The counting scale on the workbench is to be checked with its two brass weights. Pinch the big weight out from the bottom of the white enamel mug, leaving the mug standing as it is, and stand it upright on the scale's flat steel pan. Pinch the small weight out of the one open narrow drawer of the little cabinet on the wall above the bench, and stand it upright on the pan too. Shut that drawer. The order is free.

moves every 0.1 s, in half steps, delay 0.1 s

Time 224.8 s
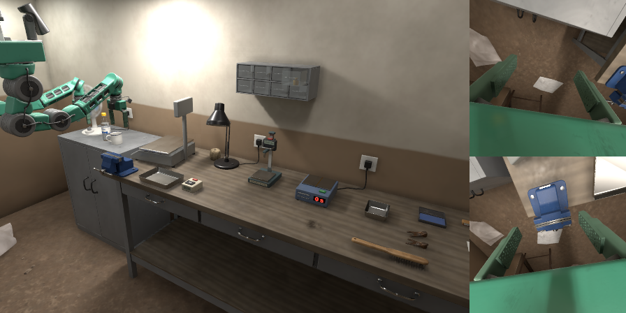C521 R328624680500600500586500448104e281596606 L241639748500600500586500448104e187596673

hold
B503501494
B510503480
B520505461
B528506446
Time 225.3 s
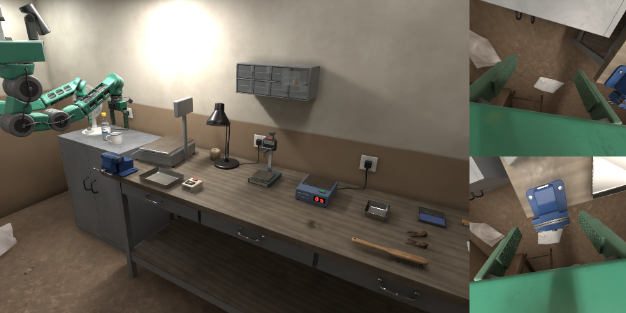C521 R332624677500600500583500444104e282596606 L249639750500600500583500444104e191596678

B532506439
B531506441
B526506449
B518504466
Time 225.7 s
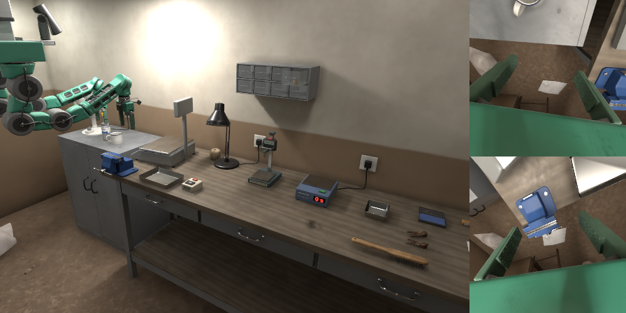C521 R347624669500600500572500431104e284596607 L276639755500600500572500431104e207596693

B507502486
hold
hold
hold
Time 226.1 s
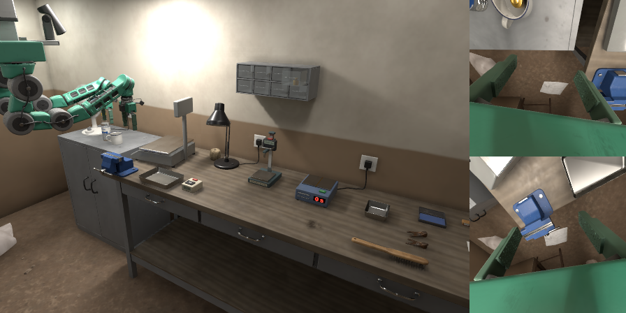C521 R348624668500600500571500429104e285596607 L280639755500600500571500429104e209596695

hold
hold
L499502503500500500460
L499510512500500500460
L498520525500500500460
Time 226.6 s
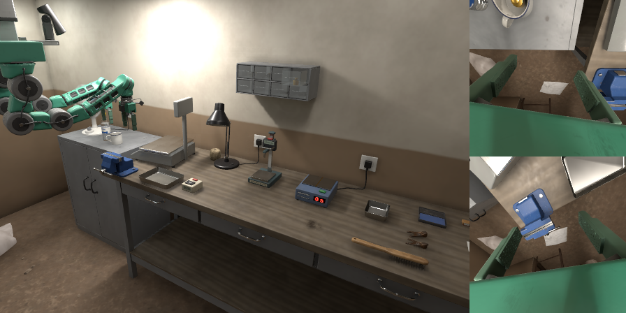C521 R348624668500600500571500429104e285596607 L280640756500600500571500429104e209596696

L496536544
L495550562500500500460
L492562574500500500460
L492568583502500499460
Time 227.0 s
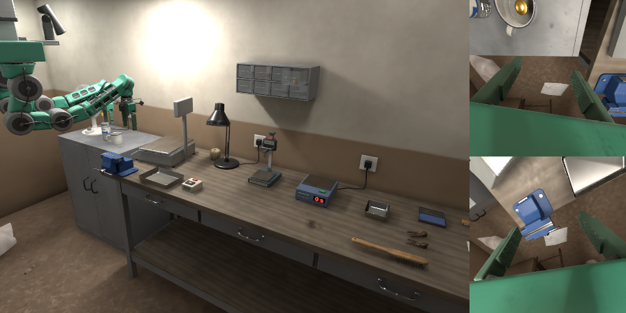C521 R348624668500600500571500429104e285596607 L279647764500600499571500429078e212598701

L492570585502500499466
L492568585
L494562578
L494556569
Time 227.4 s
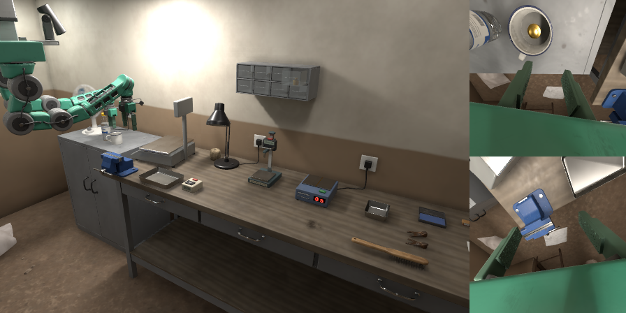C521 R348624668500600500571500429104e285596607 L277660780500600499571500429042e215599711

L495544553
L498532538
L498516521
hold
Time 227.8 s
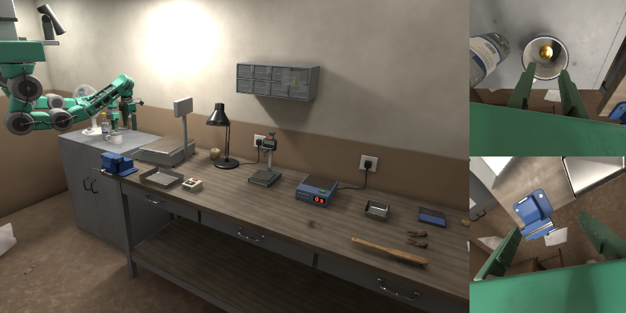C521 R348624668500600500571500429104e285596607 L276668790500600500571500429040e217598717

hold
hold
hold
L501512502
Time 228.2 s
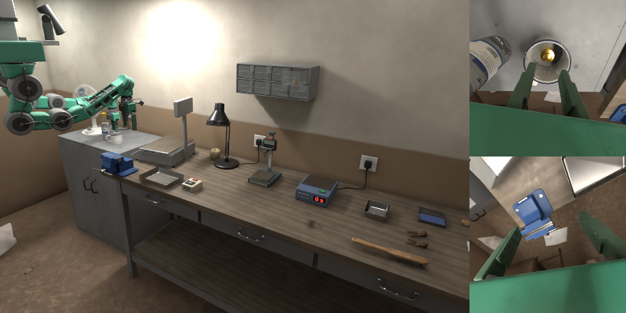C521 R348624668500600500571500429104e285596607 L276668790500600500571500429040e217598716

L501526502
L500544500
L500550500
L498556501e505506506
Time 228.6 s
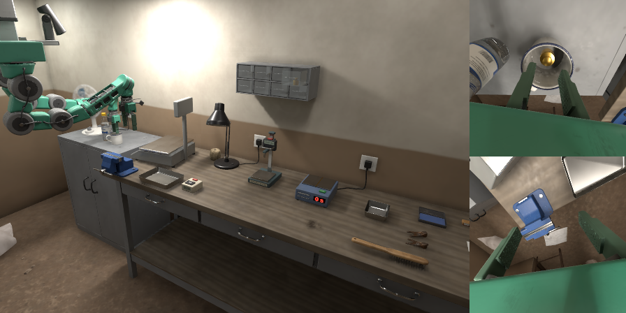C521 R348624668500600500571500429104e285596607 L276677790500600500571500429040e218600717

L500556500e506502508
L500556500
L500552500
L500542500
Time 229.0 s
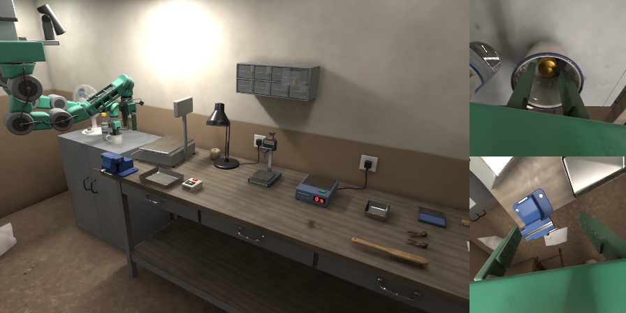C521 R348624668500600500571500429104e285596607 L276686790500600500571500429040e219600719

L500530500
L500516500
hold
hold
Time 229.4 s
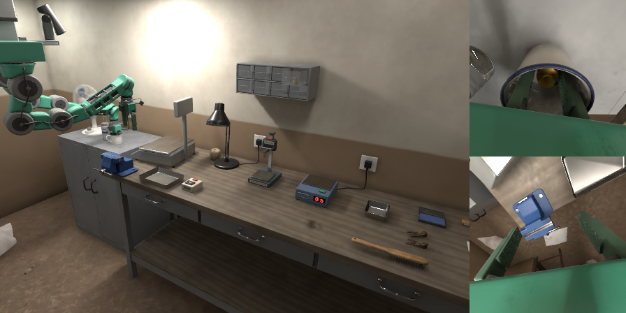C521 R348624668500600500571500429104e285596607 L276690790500600500571500429040e219601719

L500500500500500500460
hold
hold
hold
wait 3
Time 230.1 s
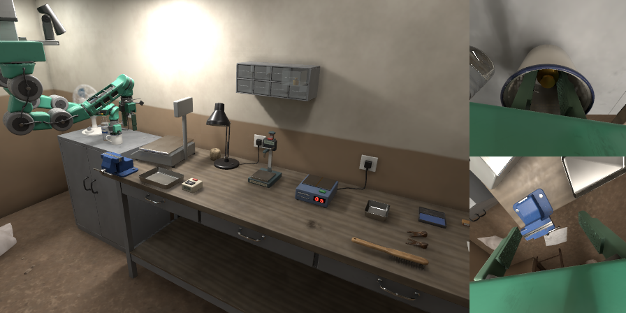C521 R348624668500600500571500429104e285596607 L276690790500600500571500429033e219601719

hold
hold
hold
L500486500
L500468500
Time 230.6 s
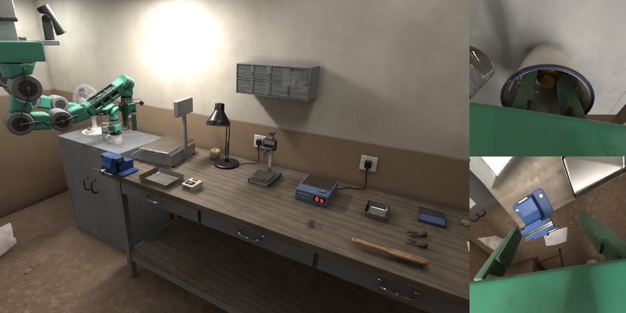C521 R348624668500600500571500429104e285596607 L276690790500600500571500429032e219601719

L501444502
L501426502
L501414502
L501408502
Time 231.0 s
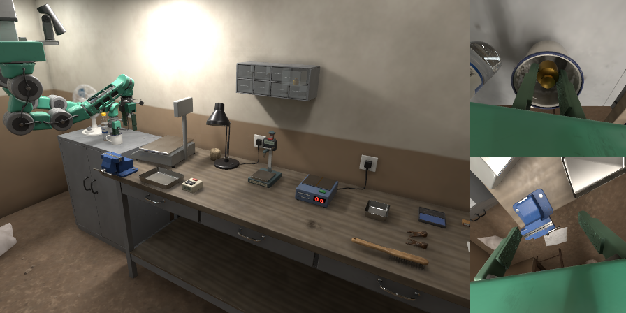C521 R348624668500600500571500429104e285596607 L276679790500600500571500429032e217600717

L501412502
L503418501
L500440500
L500456500
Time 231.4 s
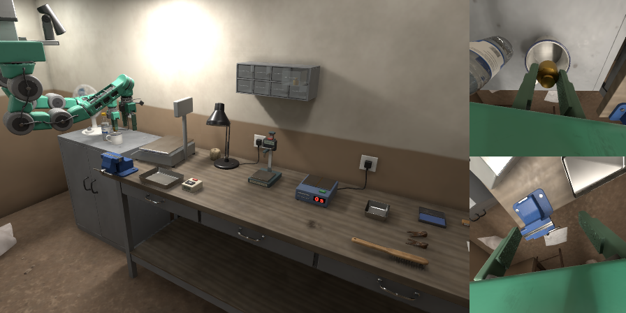C521 R348624668500600500571500429104e285596607 L276662790500600500571500429032e217596716

L500476500
hold
hold
hold
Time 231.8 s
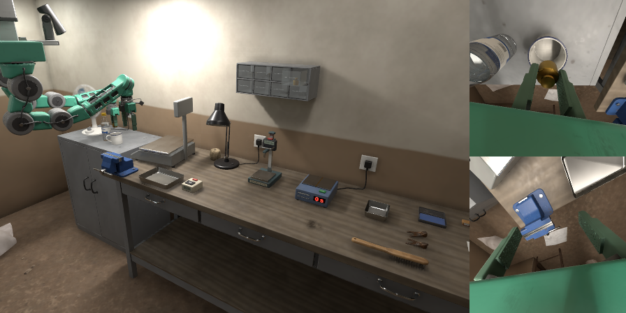C521 R348624668500600500571500429104e285596607 L276659790500600500571500429032e217595717

hold
B500498500
B502492500
B504482500
B507472500
B509463500
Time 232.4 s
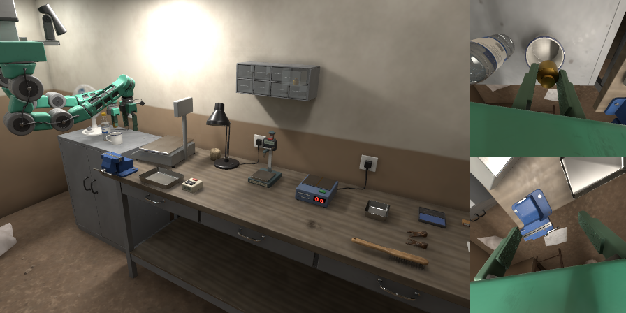C521 R352624665500600500571500429104e290596604 L280659788500600500571500429032e223595713

B512455500
B514446501
B515441501
B516436500
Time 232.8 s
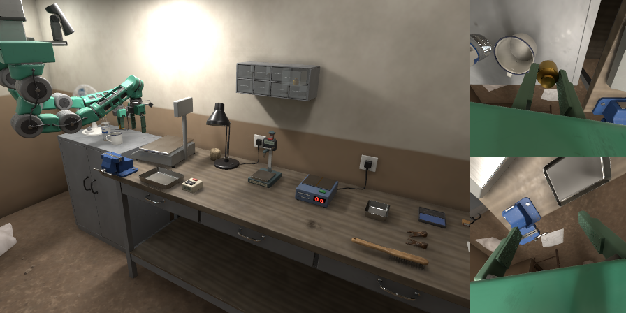C521 R369624655500600500571500429104e309596593 L297659778500600500571500429032e241595702

B516433500
B517430500
B518429501
B518429500
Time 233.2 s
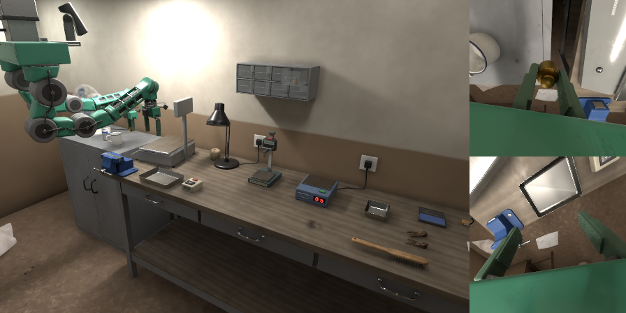C521 R394624640500600500571500429104e334596578 L322659763500600500571500429032e266595687

B517432500
B516436500
B515440501
B514445500
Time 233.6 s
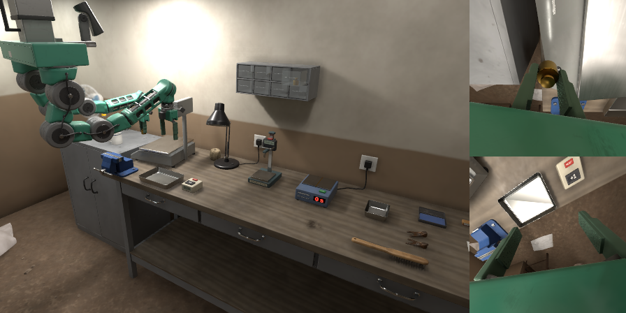C521 R419624626500600500571500429104e358596564 L346659748500600500571500429032e290595673

B512452500
B510461500
B507470500
B505479500
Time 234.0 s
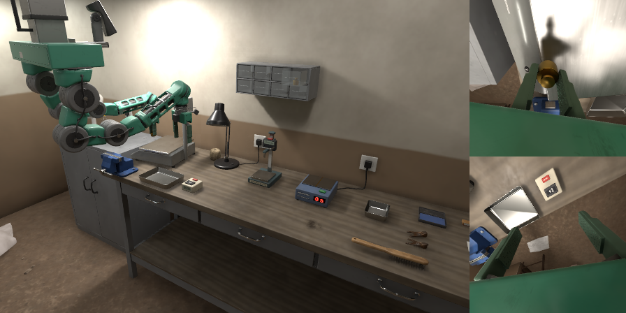C521 R436624616500600500571500429104e373596555 L363659738500600500571500429032e305595664

B503488500
hold
hold
hold
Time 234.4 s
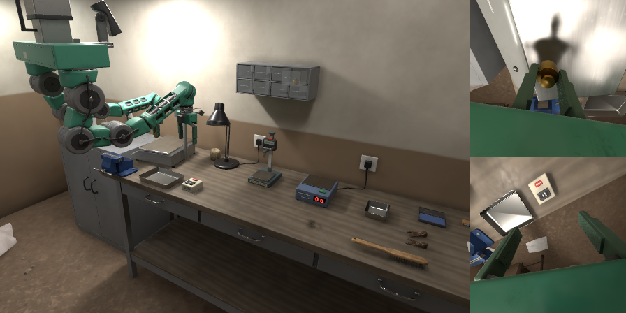C521 R439624613500600500571500429104e376596553 L367659736500600500571500429032e308595662

hold
hold
hold
hold
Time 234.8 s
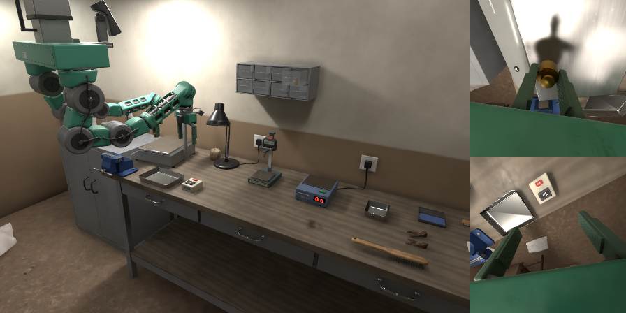C521 R439624614500600500571500429104e376596553 L367659736500600500571500429032e308595662

L500512500
L500526500
L500540500
L501542502
L500536500
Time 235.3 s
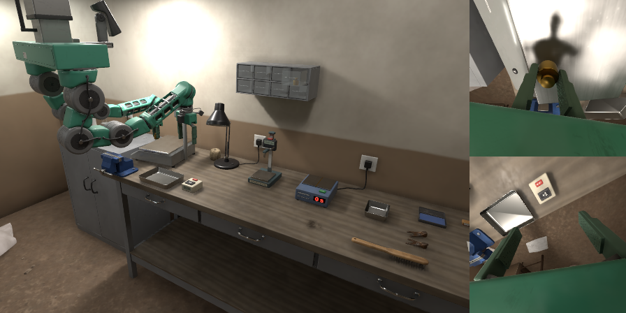C521 R439624613500600500571500429104e376596553 L367665736500600500571500429032e308597662

L500526500
L500518500
L500512500
L500506500
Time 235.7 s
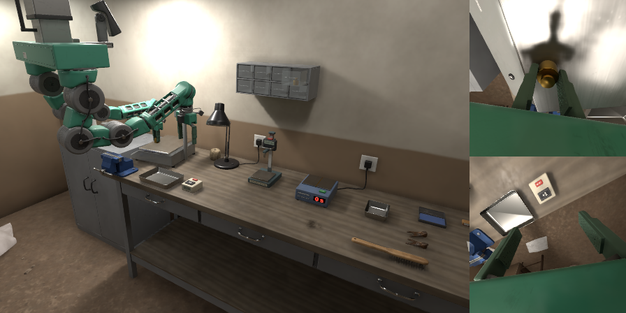C521 R439624614500600500571500429104e376596553 L367670736500600500571500429032e308599662

hold
hold
L500504500500500500517
hold
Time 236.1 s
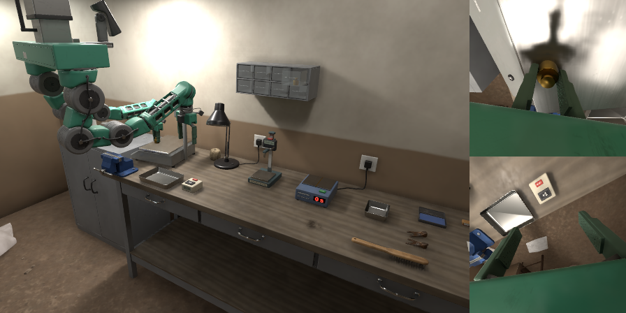C521 R439624614500600500571500429104e376596553 L367670736500600500571500429032e308599662

hold
hold
hold
hold
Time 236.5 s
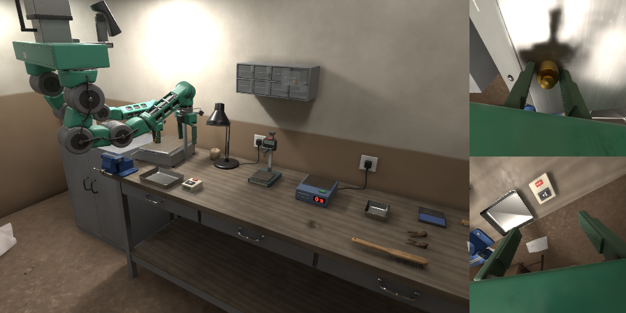C521 R439624614500600500571500429104e376596553 L367671736500600500571500429049e308599662

R506498499501500497460 L500490500
R519494498504500494460 L500472500
R537486499506500489460 L501444502
R554480498508498483500 L501420502
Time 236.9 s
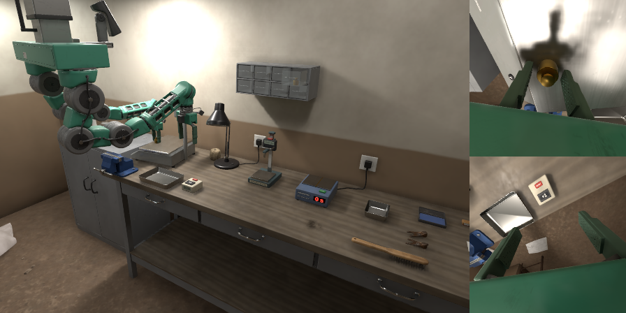C521 R441623613502600502571499429103e377598553 L367667736500600500571500429049e308598662

R568474495512498477460 L503398503
R581470494514498474460 L507386501e507450506
R586468496514498472460e518512501 L512382503498498501476e506460504
R590466501513498470460 L517378503498492501500e518438516
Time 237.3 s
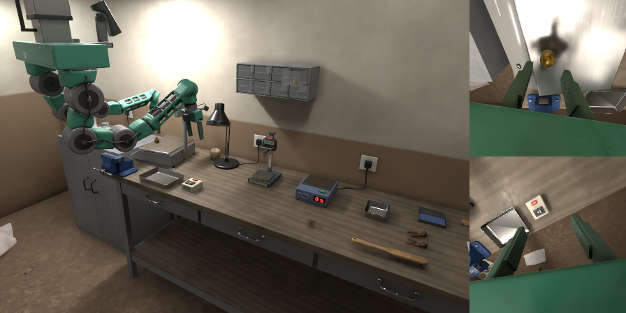C521 R455618613517598509571494430070e381602554 L368648736500600500571500429049e309590663

R588466506515498469460 L520380506498488501500e521428517
R587464513515498471460 L523378507501484502500e523414516
R586466520515498471460e518508505 L523382507501484502500e524432520
R582464526515498471461e510500502 L525380506500484500500e528436523
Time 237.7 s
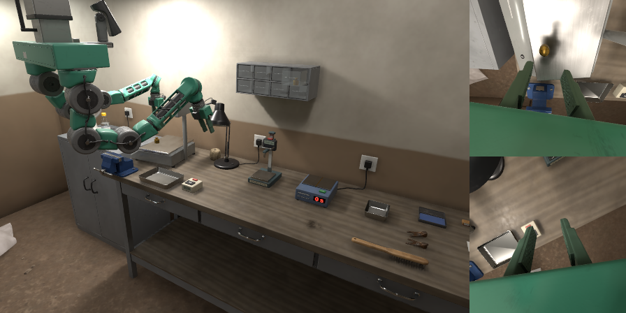C521 R472612614535592519570487430034e385603555 L372624738500600500577500436042e313577666

R577468533515498471500e504500500 L525382506500486500500e529436524
R573470539515498469500 L526380508500486500500e529426524
R568470544513498470500 L527382507498484501500e528416523
R564472548515496469500e509508509 L527380507498484501500e528412523
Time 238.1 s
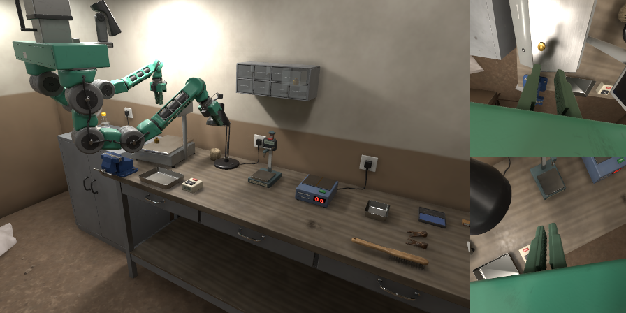C521 R487605621552581528568481430000e388604557 L376601739500600500583500444025e318563671

R558470550515496471500 L525384506500486500500
R551478549514498474500 L522392505500488500500
R542480545512498477500 L520410504500488500500
R529486535510498482500 L515432504500492500500
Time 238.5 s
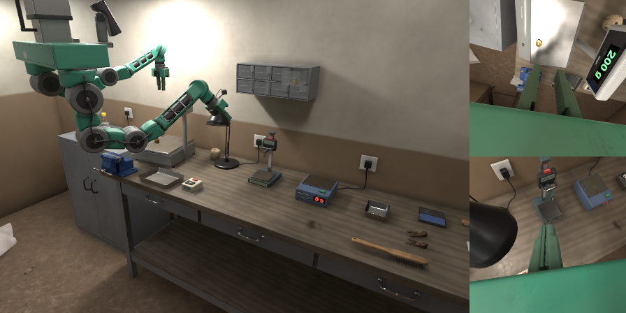C521 R498600630565567536565475429000e390604559 L381579740499600500588500452025e323545674

R519490522506498489500 L510460502500494500500
L503482501
hold
hold
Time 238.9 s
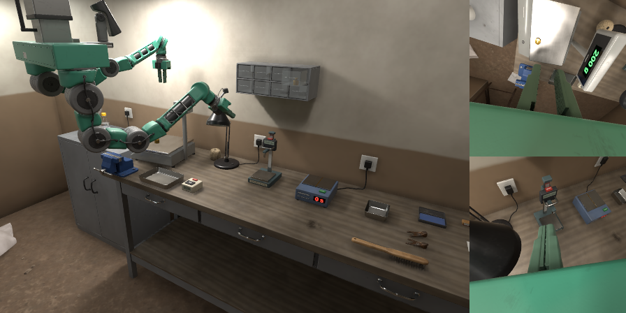C521 R501598634569561539564473428000e391604560 L383572741499600500589500455025e324540674

hold
L501498502
R500494500 L500492500
R500482500 L500482500
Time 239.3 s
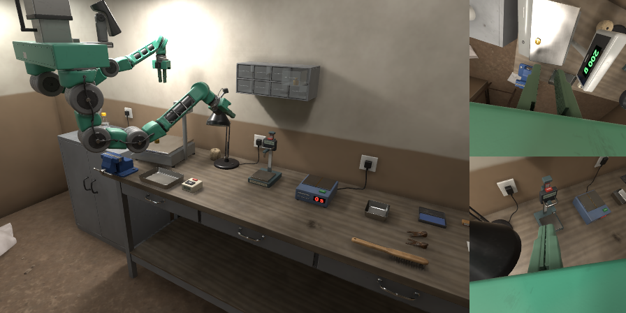C521 R501598634569562539564473428000e391604560 L383572741499600500589500455025e324540674

R500470500 L500472500
hold
hold
hold
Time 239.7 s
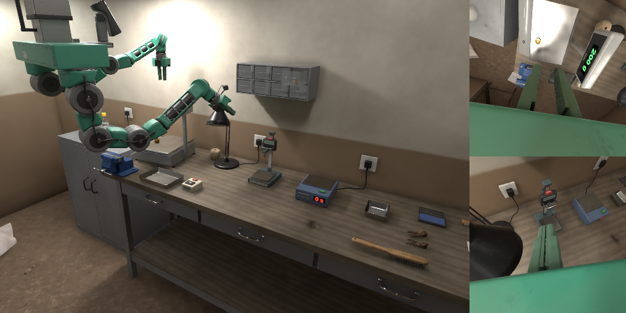C521 R501594634569561539564473428000e392603561 L383568741500600500589500455025e324536674

hold
hold
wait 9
R500496500
R500492500e500492500 L500502500e500502500
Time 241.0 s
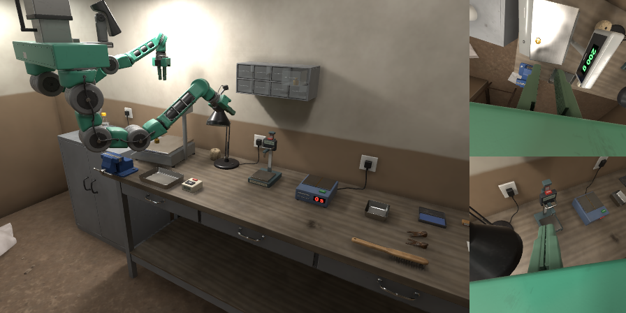C521 R501594634569562539564473428000e392603561 L383568741499600500589500455025e324536674

R500486500e497484499 Le500500500
R500482500e497478499 Le500500500
R500476500e500476500 Le500498500
R500470500e501476502 Le503500501
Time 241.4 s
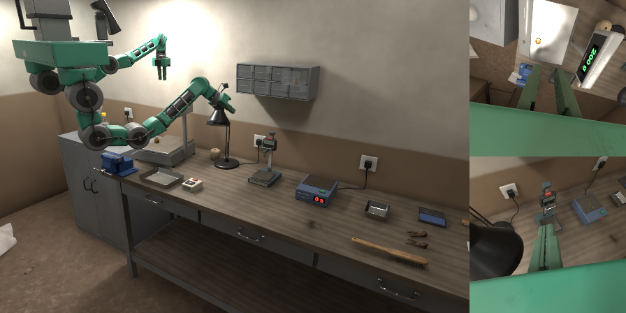C521 R501590634569562539564473428000e392599561 L383569741499600500589500455025e324537674

R500468500e503476503 Le503500501
R500476500e501482502 Le503500501
R500486500e500488500 Le500500500
R500494500e497488497
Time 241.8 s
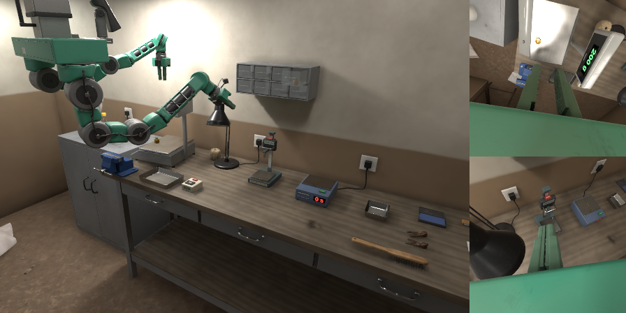C521 R501586634569562539564473428000e392595561 L383568741499600500589500455025e324537674

R500490500e497484499
R500486500e499482498
R500486500e500486500
R500490500e500490500
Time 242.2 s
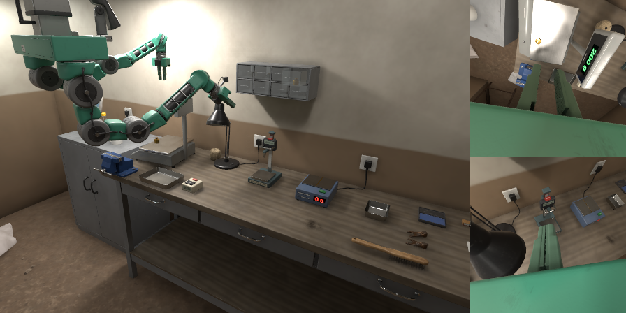C521 R501584634569562539564473428000e392592561 L383569741499600500589500455025e324536674

R500494500
hold
hold
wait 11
R494488501 L500484500504500498500
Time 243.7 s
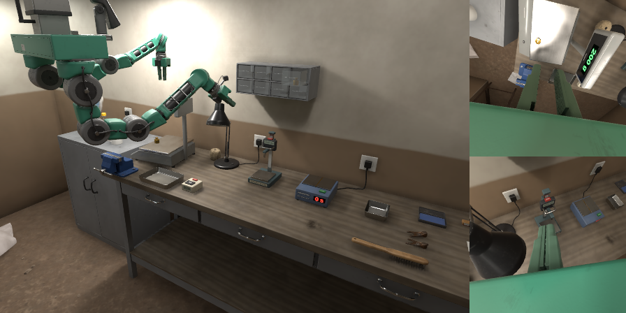C521 R501583634569562539564473428000e392592561 L383568741499600500589500455025e324536674

R487476501 L501464502505500498500
R478456505500502500500 L502438504511500495500
R472444506 L502418504514500492500
R464428508500504500500 L502402504517500490500
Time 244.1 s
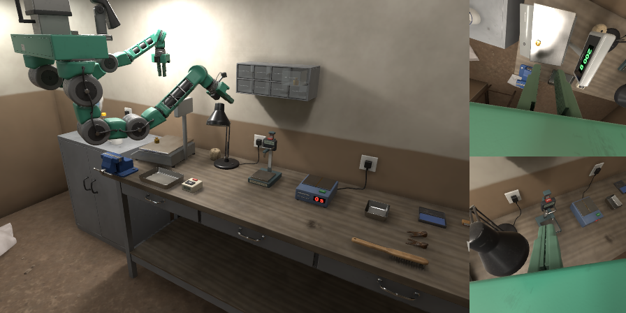C521 R498576635569562538564473428000e392590562 L383558741503600506589500455025e323533673

R459424507 L502392504517500490500
R460426509500504500500 L502396505518500492500
R468436508 L502408504516500493500
R476452504 L501432502513500494500e495468489
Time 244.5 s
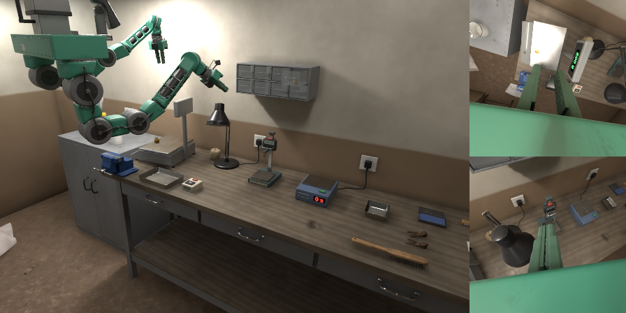C521 R490562636570561537562473426000e391584565 L383539742509598517589500455025e323525671

R484466503 L501450502509500496500
R490482502 L501474502
L501492502502500499500
R500502500500502500500
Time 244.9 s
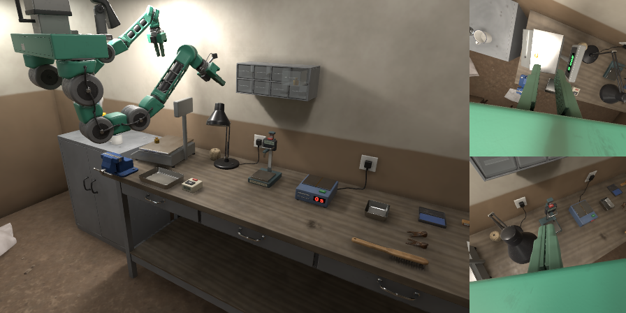C521 R488558636570561537562473426000e391582566 L383532742510597521589500455025e322521670

hold
R500500500
hold
B501498500
B502492500
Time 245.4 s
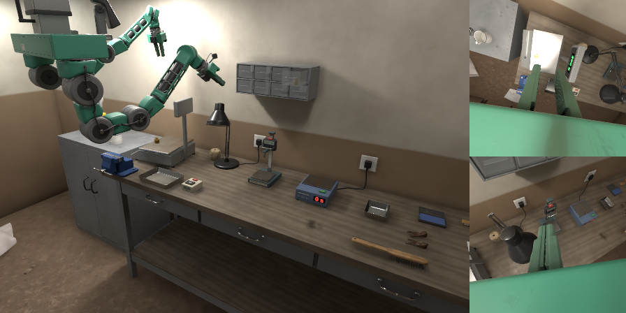C521 R488558636570561536561473426000e392582566 L383532742511597522589500455025e322522670

B504482499
L501500497 B507472498
B510462498
B512454498
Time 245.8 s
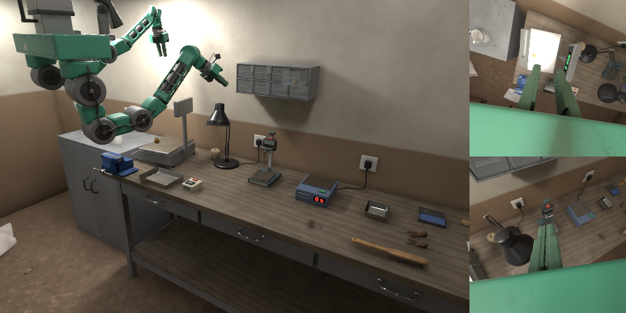C521 R497558630570561536561473425000e401582561 L393532736511597522589500455025e332522665

B514447498
B515441497
B517436497
B518432496
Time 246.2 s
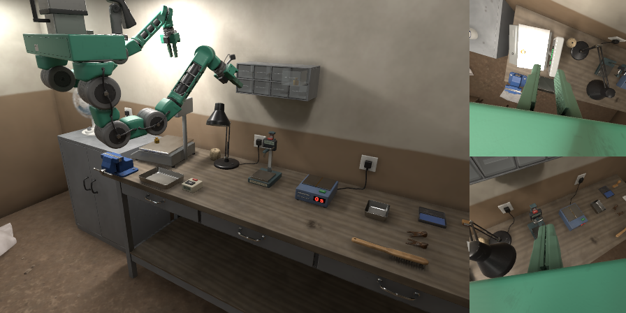C521 R515558619571561535561473425000e422582548 L412532725511597522589500454025e354522652

B518431496
B518429497
B518431497
B517432497
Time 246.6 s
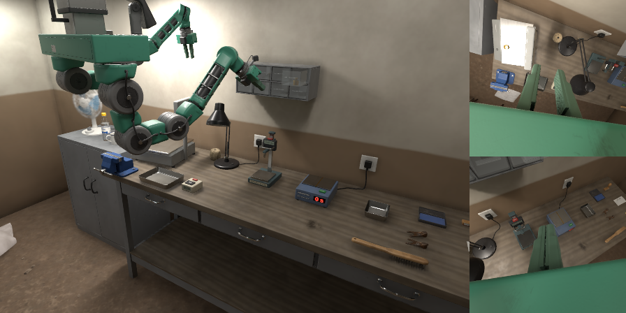C521 R545558599571561535560473424000e447582531 L443532707511597521588500453025e380522637

B516436497
B515441497
B514447497
B512455498
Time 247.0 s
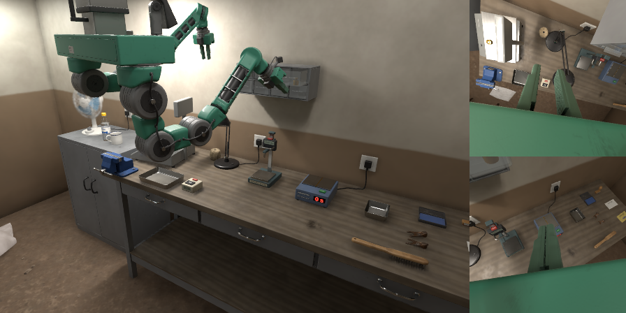C521 R565558586571561534559473424000e469582517 L464532695511597521588500452025e403522623

B510463498
B507472499
B505481499
B502491499
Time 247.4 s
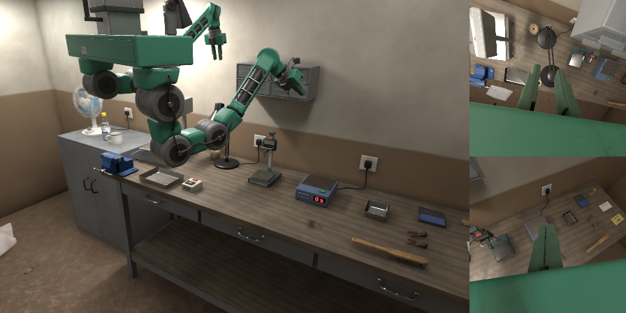C521 R579557577571561534559473424000e480582510 L478532686511597521588500452025e414522616

B501495499
B503490500
B506479499
B510468498
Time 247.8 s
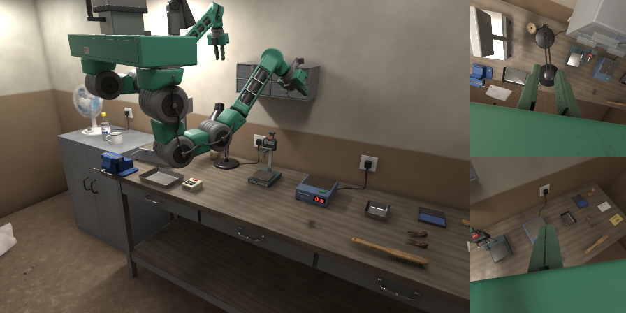C521 R581558575571561534559473424000e483582508 L480532684511597521588500452025e418522614

B512459498
B515452498
B517445497
B518440496
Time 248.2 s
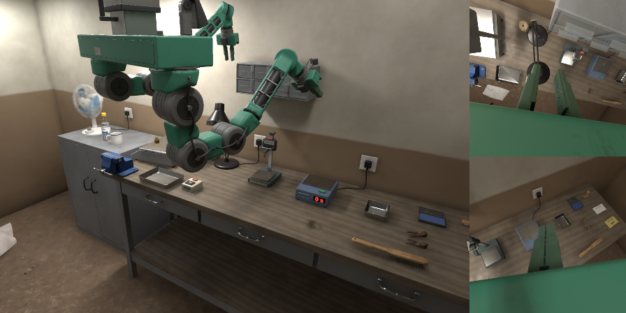C521 R597558565572561533558473423000e501582497 L497532675511597521587500451025e436522604

B519436496
B520433497
B521430497
B521431496
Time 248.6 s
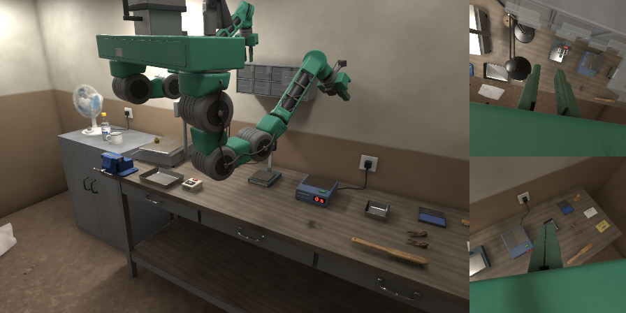C521 R622558549572561532557473423000e525582482 L523532660512597521587500450025e461522589

B521431496
B520434496
B518439497
B517444497
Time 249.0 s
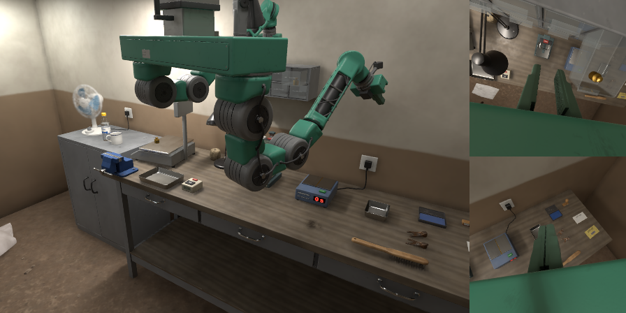C521 R647558532572561532557473422000e549582466 L550532644512597521586500449025e487522574

B515450498
B513458498
B510466498
B507476498
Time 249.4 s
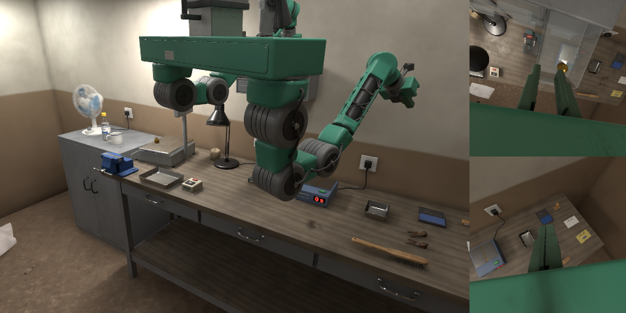C521 R665558520573561531556473422000e565582456 L568532632512597521586500449025e504522564

B504486499
hold
hold
hold
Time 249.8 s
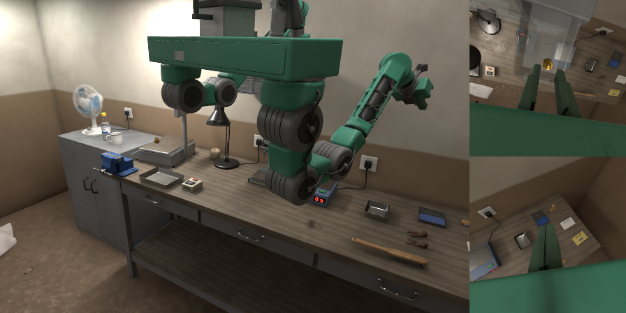C521 R670558516573561531556473422000e568582453 L573532629512597521586500449025e507522562

hold
hold
L504510498
L507522497
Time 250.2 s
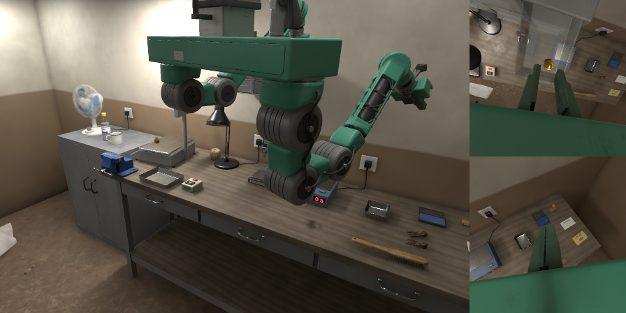C521 R670558516573561531556473422000e568582454 L573532629512597521586500449025e507522562

L509536496
L507542497
L504546498
L502548499
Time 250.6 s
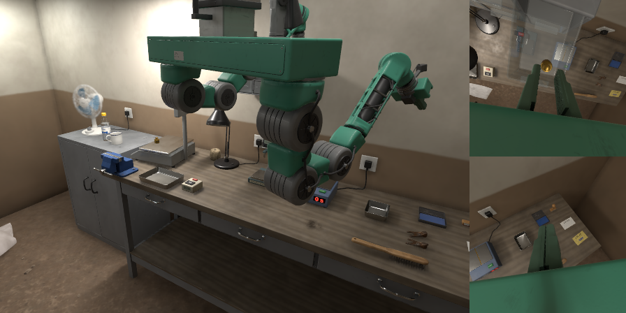C521 R670558516573561531556473422000e568582453 L574539629512597521586500449025e508530562

L500546500
L500544500
L500534500
L500528500
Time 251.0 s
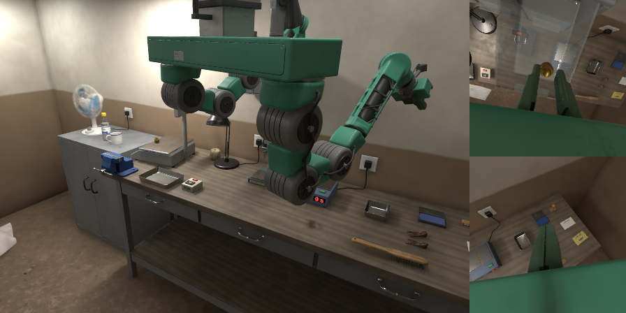C521 R670558516573561531556473422000e568582453 L575549629512597521586500449025e508538562

hold
L500506500
hold
L500500500500500500475
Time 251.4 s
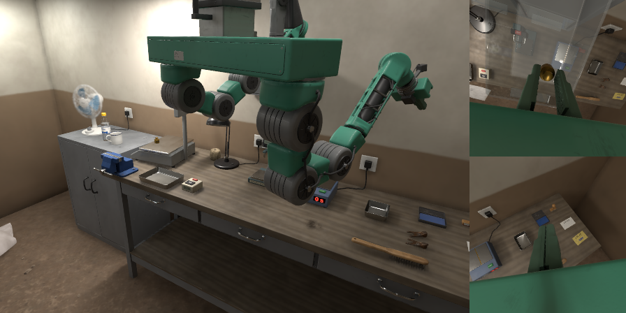C521 R670558516573561531556473422000e568582453 L575550629512597521586500449025e508540562

hold
hold
hold
hold
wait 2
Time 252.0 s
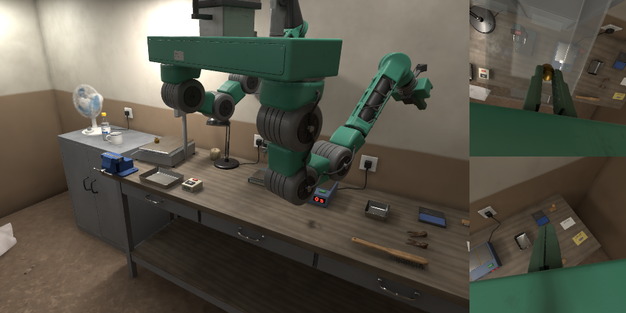C521 R670558516573561531556473422000e568582453 L575550629512597521586500449015e508540562

hold
hold
hold
L500486500
L500468500
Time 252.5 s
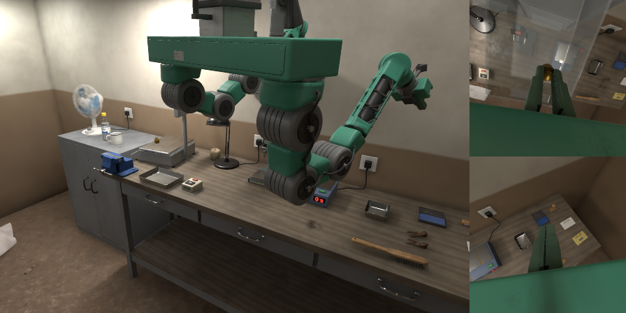C521 R670558516573561531556473422000e568582453 L575550629512597521586500449015e508540562

L501446502
L501436502500502500500
L500432500
L498432501
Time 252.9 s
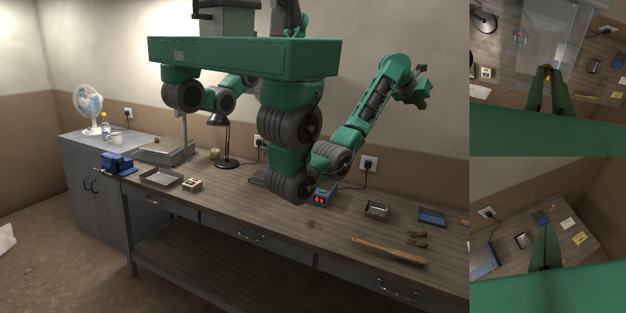C521 R670558516573561531556473422000e568582453 L575540629512597521585500448015e508529562

L498442501
L500456500e494452496
L500478500
hold
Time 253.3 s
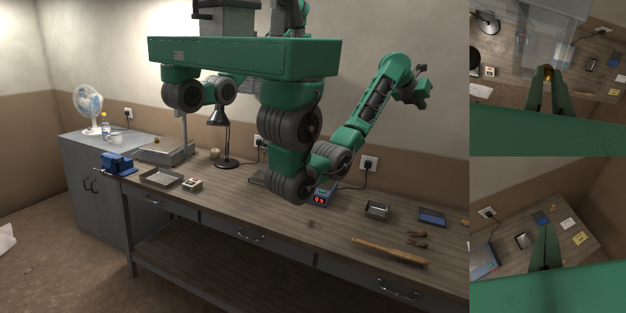C521 R670558516573561531556473422000e568582453 L574530629512597521585500448015e507519562

hold
hold
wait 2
B500501500
B498507502
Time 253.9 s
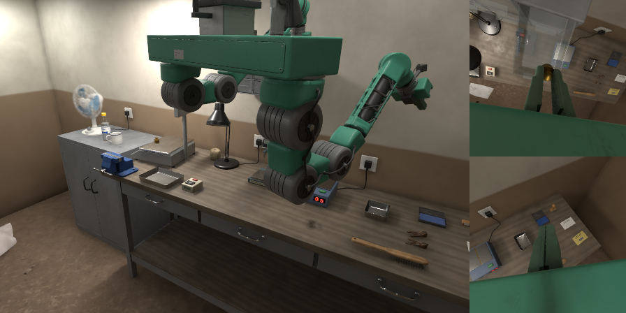C521 R670558516573561531556473422000e568582453 L574530629512597521585500448015e507519562

B495519505
B491533509
L497498503499500498500 B487546512
L498498501 B484554515
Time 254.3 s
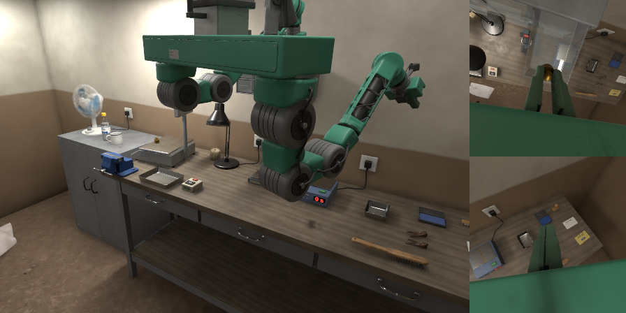C521 R661557525572561532557473423000e558582462 L564530635512597521586500449015e495519569

B482560516
B481562517
B482562516
B484557515
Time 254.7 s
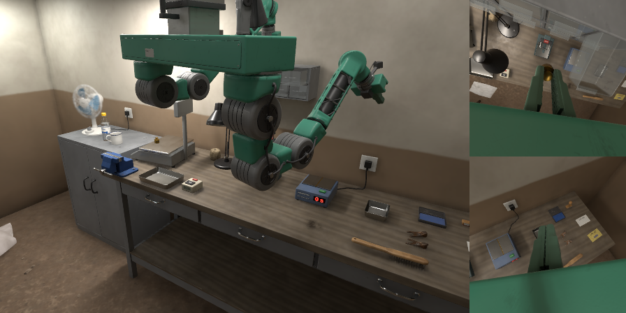C521 R636558546571561535561473425000e536582479 L534530652512597521589499453015e468519583

B487548513
B489537511
L502500499501500502500 B493525507
B497512503
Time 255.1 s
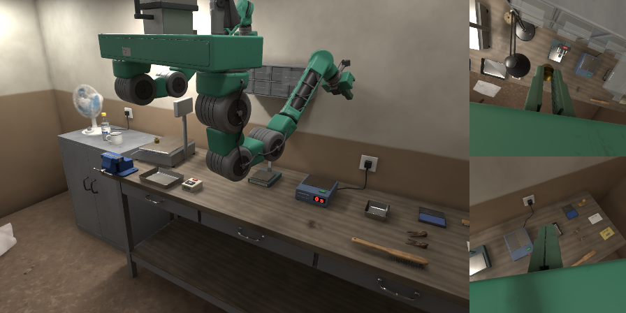C521 R617558562569561538563473427000e521582490 L511530664511597521590499457015e450519592

B498508502
B497516505
B495531508
B493545512
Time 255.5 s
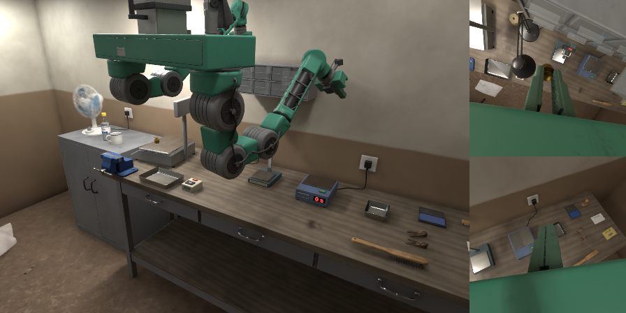C521 R610558568569561539565473428000e516582494 L503530669510597522591500458015e443519595

B491556515
B489563516
B488565517
B489564517
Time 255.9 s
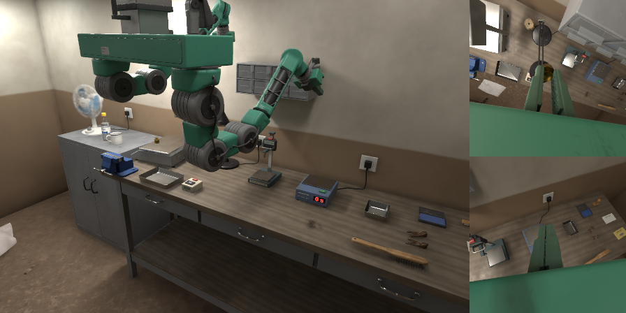C521 R589558586567561542567473431000e495582511 L478530683509597522592500461015e418519609

B490560516
B491552513
B493541511
B495528508
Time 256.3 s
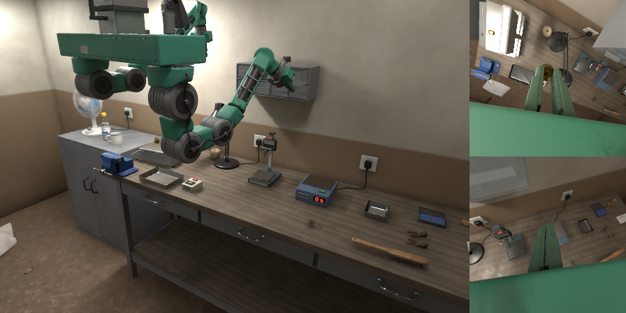C521 R564558606565561544570473434000e476582525 L449530698508597523594500465015e395519620

B498514504
hold
hold
hold
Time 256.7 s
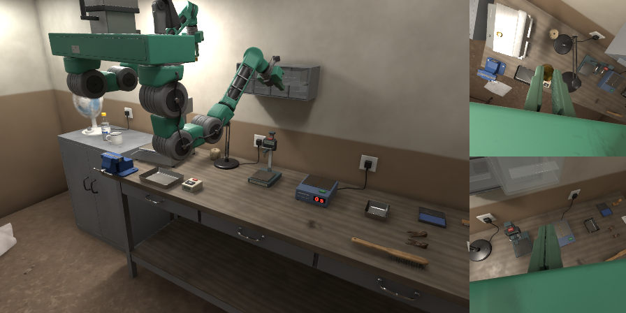C521 R559558610565561545571473435000e473582527 L443530701508597523594500466015e391519621

hold
hold
R508494514 L486508502
R518490529 L469518505
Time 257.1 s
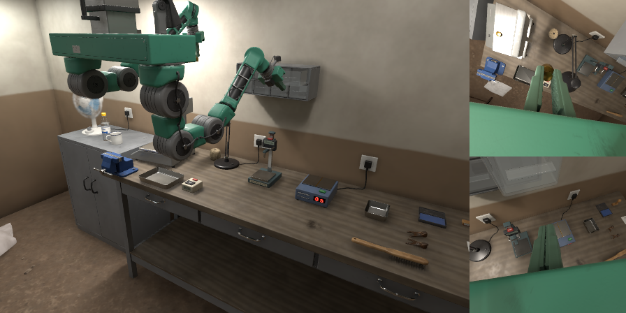C521 R559558610565561545571473435000e473581528 L443530700508597523594500466015e391519621

R530484546 L446536511
R536482554 L428544515
R536486554 L416554518
R530492552 L408556520
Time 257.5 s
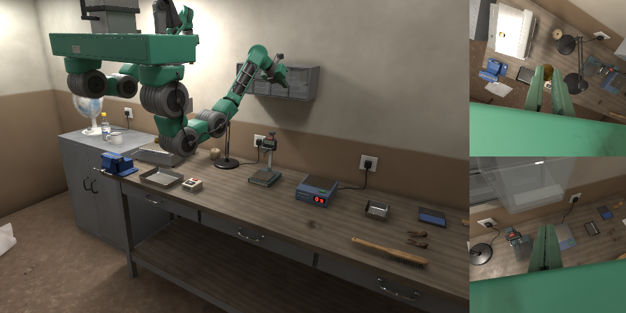C521 R565555619565562545571473435000e478574535 L432537703508597523594500466015e384530622

R529498548 L404560520
R529500548 L404558520
R529500550 L405560519
R529500550 L405562519498498501500e450552492
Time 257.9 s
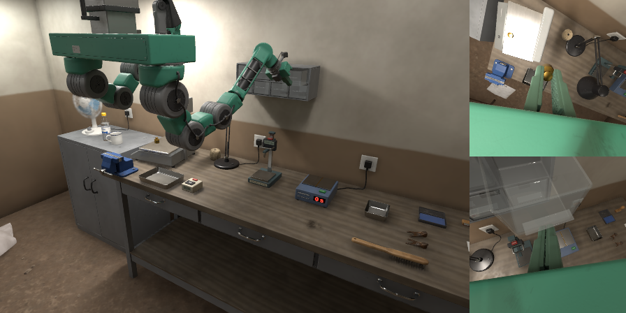C521 R572554630565562545571473435000e482568540 L411550707508597523594500466015e375543621

R529498548 L410566519
R529500548 L412570520
R529498548 L420578517
R528500547 L425582514e463560486
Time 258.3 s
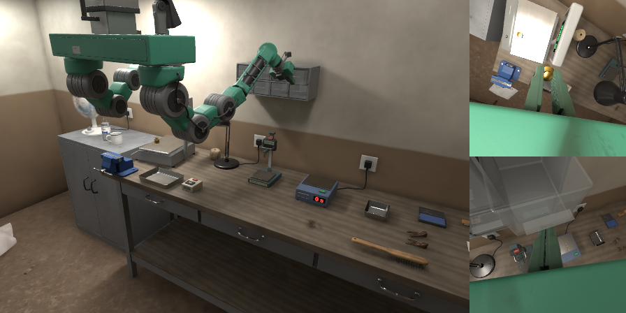C521 R576554638565562545571473435000e485561546 L396561710508597523594500467015e366554620

R527500545 L431590514e465558481
R526500543 L438594513
R522500534 L449600512
R515498524 L456604509
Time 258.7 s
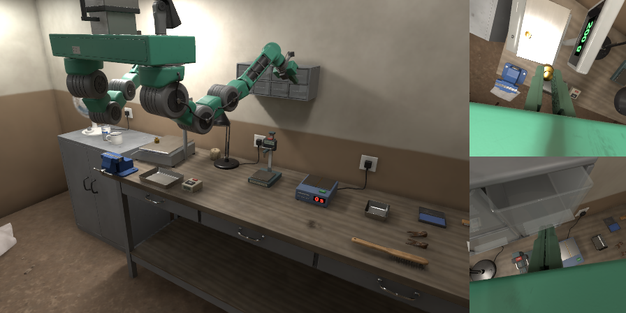C521 R582555647565562545571473435000e488552550 L383579712508597523594500467015e360566618

R510498517 L462610508
R507500515 L472610506
R505498511 L480614505
R502500504 L487614501
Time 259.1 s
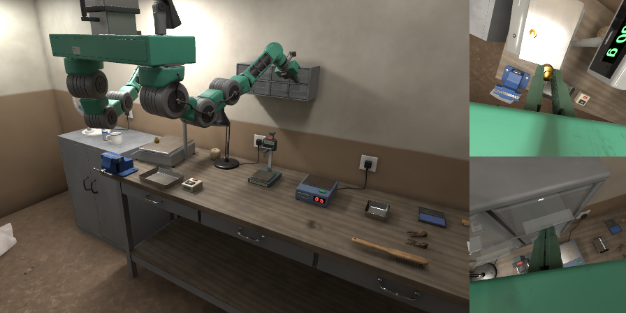C521 R584554650565562545571473435000e489549551 L376603714508597522594500467015e357580615

R496500491 L493614503
R487500477e491526484 L495614504e497538488
R474500457 L496614502
R462500440 L496614500
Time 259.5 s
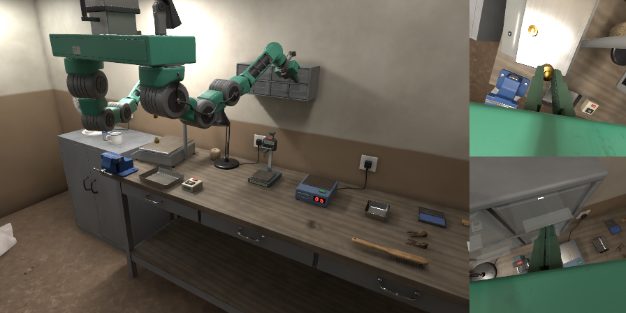C521 R582554647565561545571473435000e487553549 L375623714508597522594500467015e356589611

R454502424 L495618498
R450502415498500501500 L496614500
R452500419 L496604502
R456500428 L498594501
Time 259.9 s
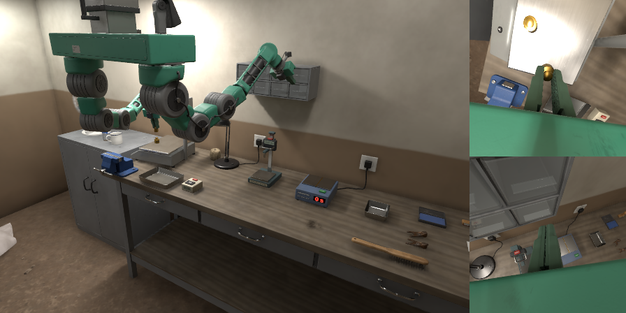C521 R573554633565561545571473435000e482567540 L374645714508597522594500467015e355598607

R469500446 L498570501
R478500462 L498550501
R488500479 L499526503
hold
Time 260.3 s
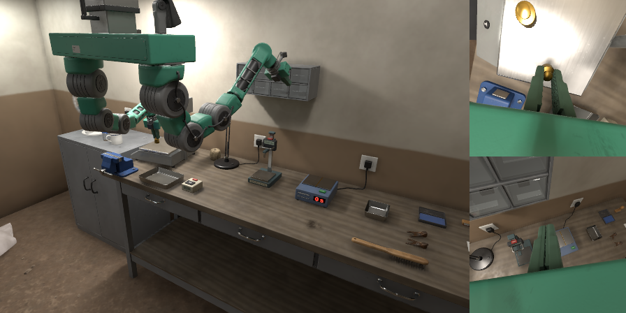C521 R567554623565561545571473435000e479573536 L374659714508597522594500467015e355601607

hold
hold
hold
hold
hold
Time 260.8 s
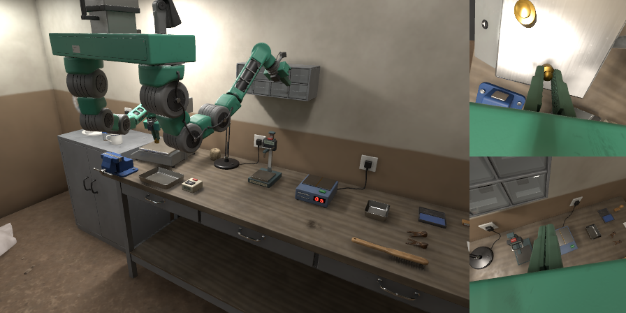C521 R567554622565562545571473435000e479573536 L374659714508597523594500467015e355601607

L502498499
hold
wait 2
L500516500
L500530500
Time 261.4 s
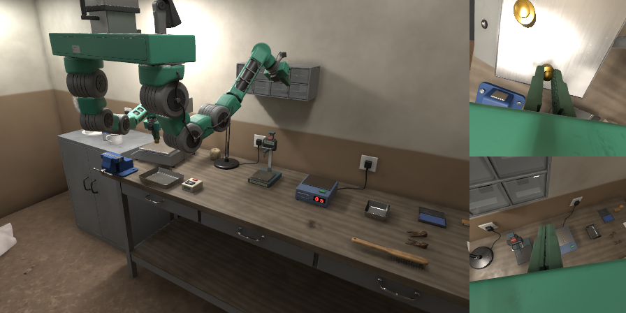C521 R567554622565562545571473435000e479573536 L374659714508597523594500467015e355601607

L500538500502500499500
L501530502
L500524500
L500518500
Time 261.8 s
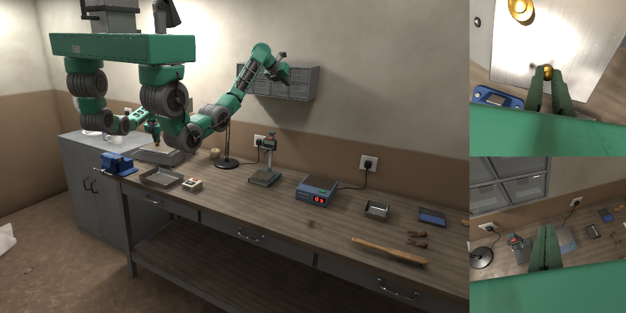C521 R567554622565562545571473435000e479573536 L374666714508597523594500467015e355603606

L500510500
hold
hold
L499504498498500501527
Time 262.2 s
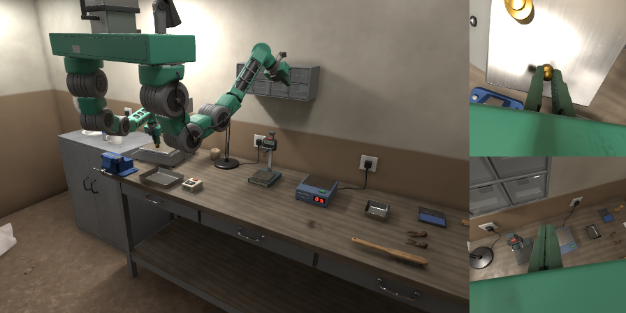C521 R567554623565562545571473435000e479573536 L374667715508597524594500467015e355603606

hold
hold
hold
hold
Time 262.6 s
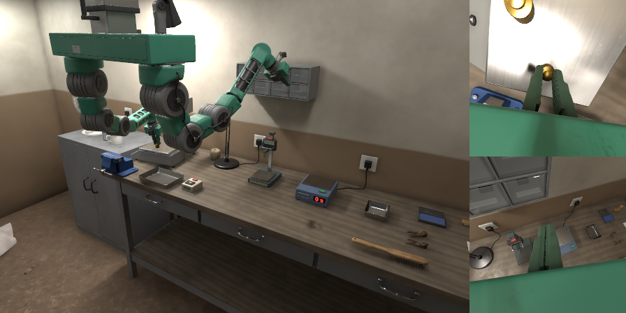C521 R567554623565562545571473435000e479573536 L374667714508597523594500467024e355603606

hold
hold
hold
R500500500500500500540 L499498498
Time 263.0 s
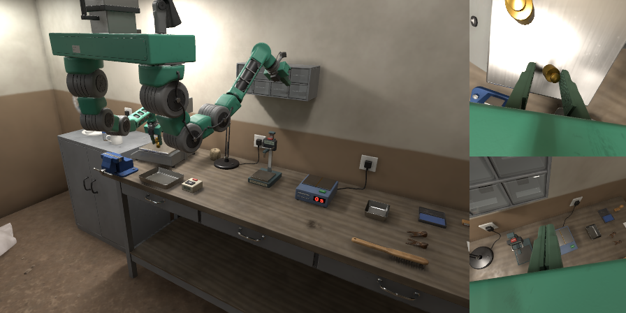C521 R567554623565562545571473435000e479573536 L374668714508597523594500467042e355603606

R500500500500500500540 L501474502
R500500500500500500540 L501452502
R500500500500500500540 L500434500
R500500500500500500540 L495416498
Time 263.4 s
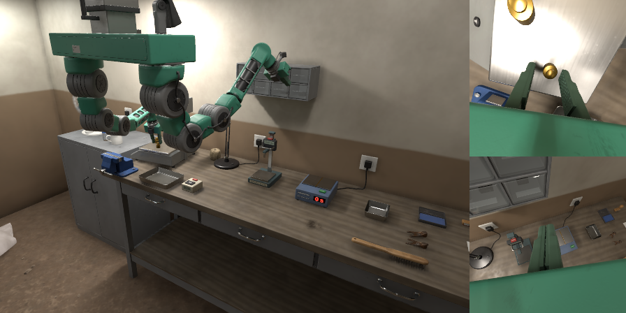C521 R567554622565562545571473435000e479573536 L374662714508597523594500467042e355602606

R501500502500500500540 L488402492
R500500500500500500540 L476400482500500500528
R500500500500500500540 L468404473
R500500500500500500540 L461412467
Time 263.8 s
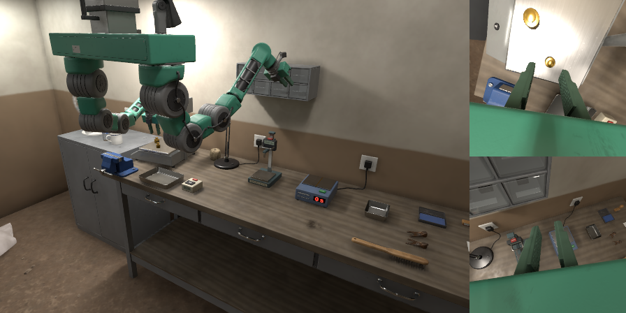C521 R567554623565562545571473435033e479573536 L371644712508597524594500467042e353599604

R500500500500500500533 L457424464
L462442469
L471460474
L480476485
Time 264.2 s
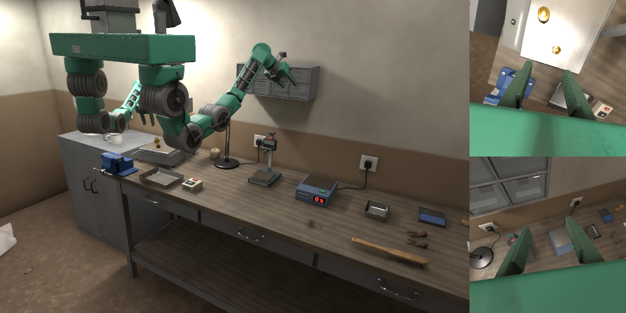C521 R567554623565562545571473435070e479573536 L363629705508597524594500467065e351597601

hold
L497498499
hold
hold
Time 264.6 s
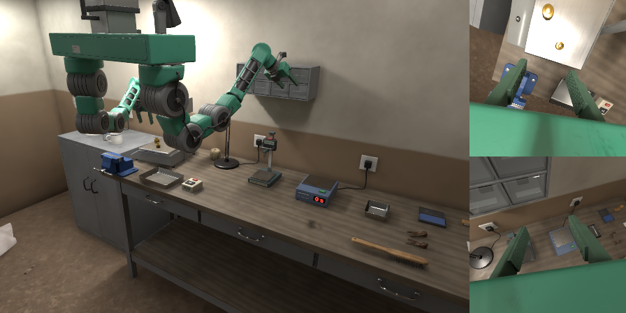C521 R567554623565562545571473435070e479573536 L362627704508597523594500467070e351597600

hold
hold
hold
hold
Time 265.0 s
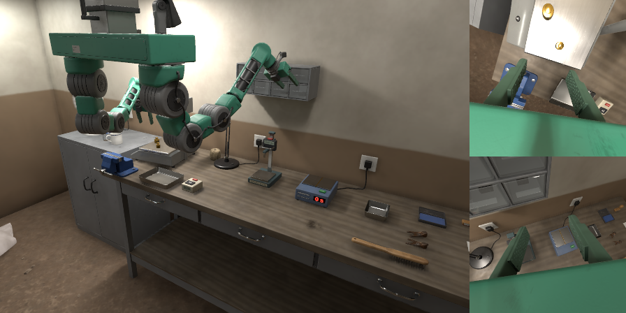C521 R567554623565562545571473435070e479573536 L362628704508597523594500467070e351597600

hold
hold
hold
hold
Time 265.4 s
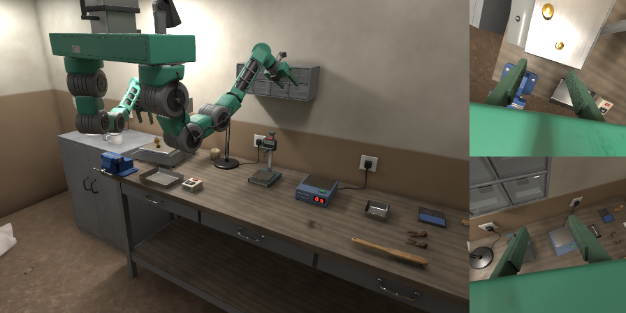C521 R567554623565562545571473435070e479573536 L362628704508597523594500467070e351597600

done
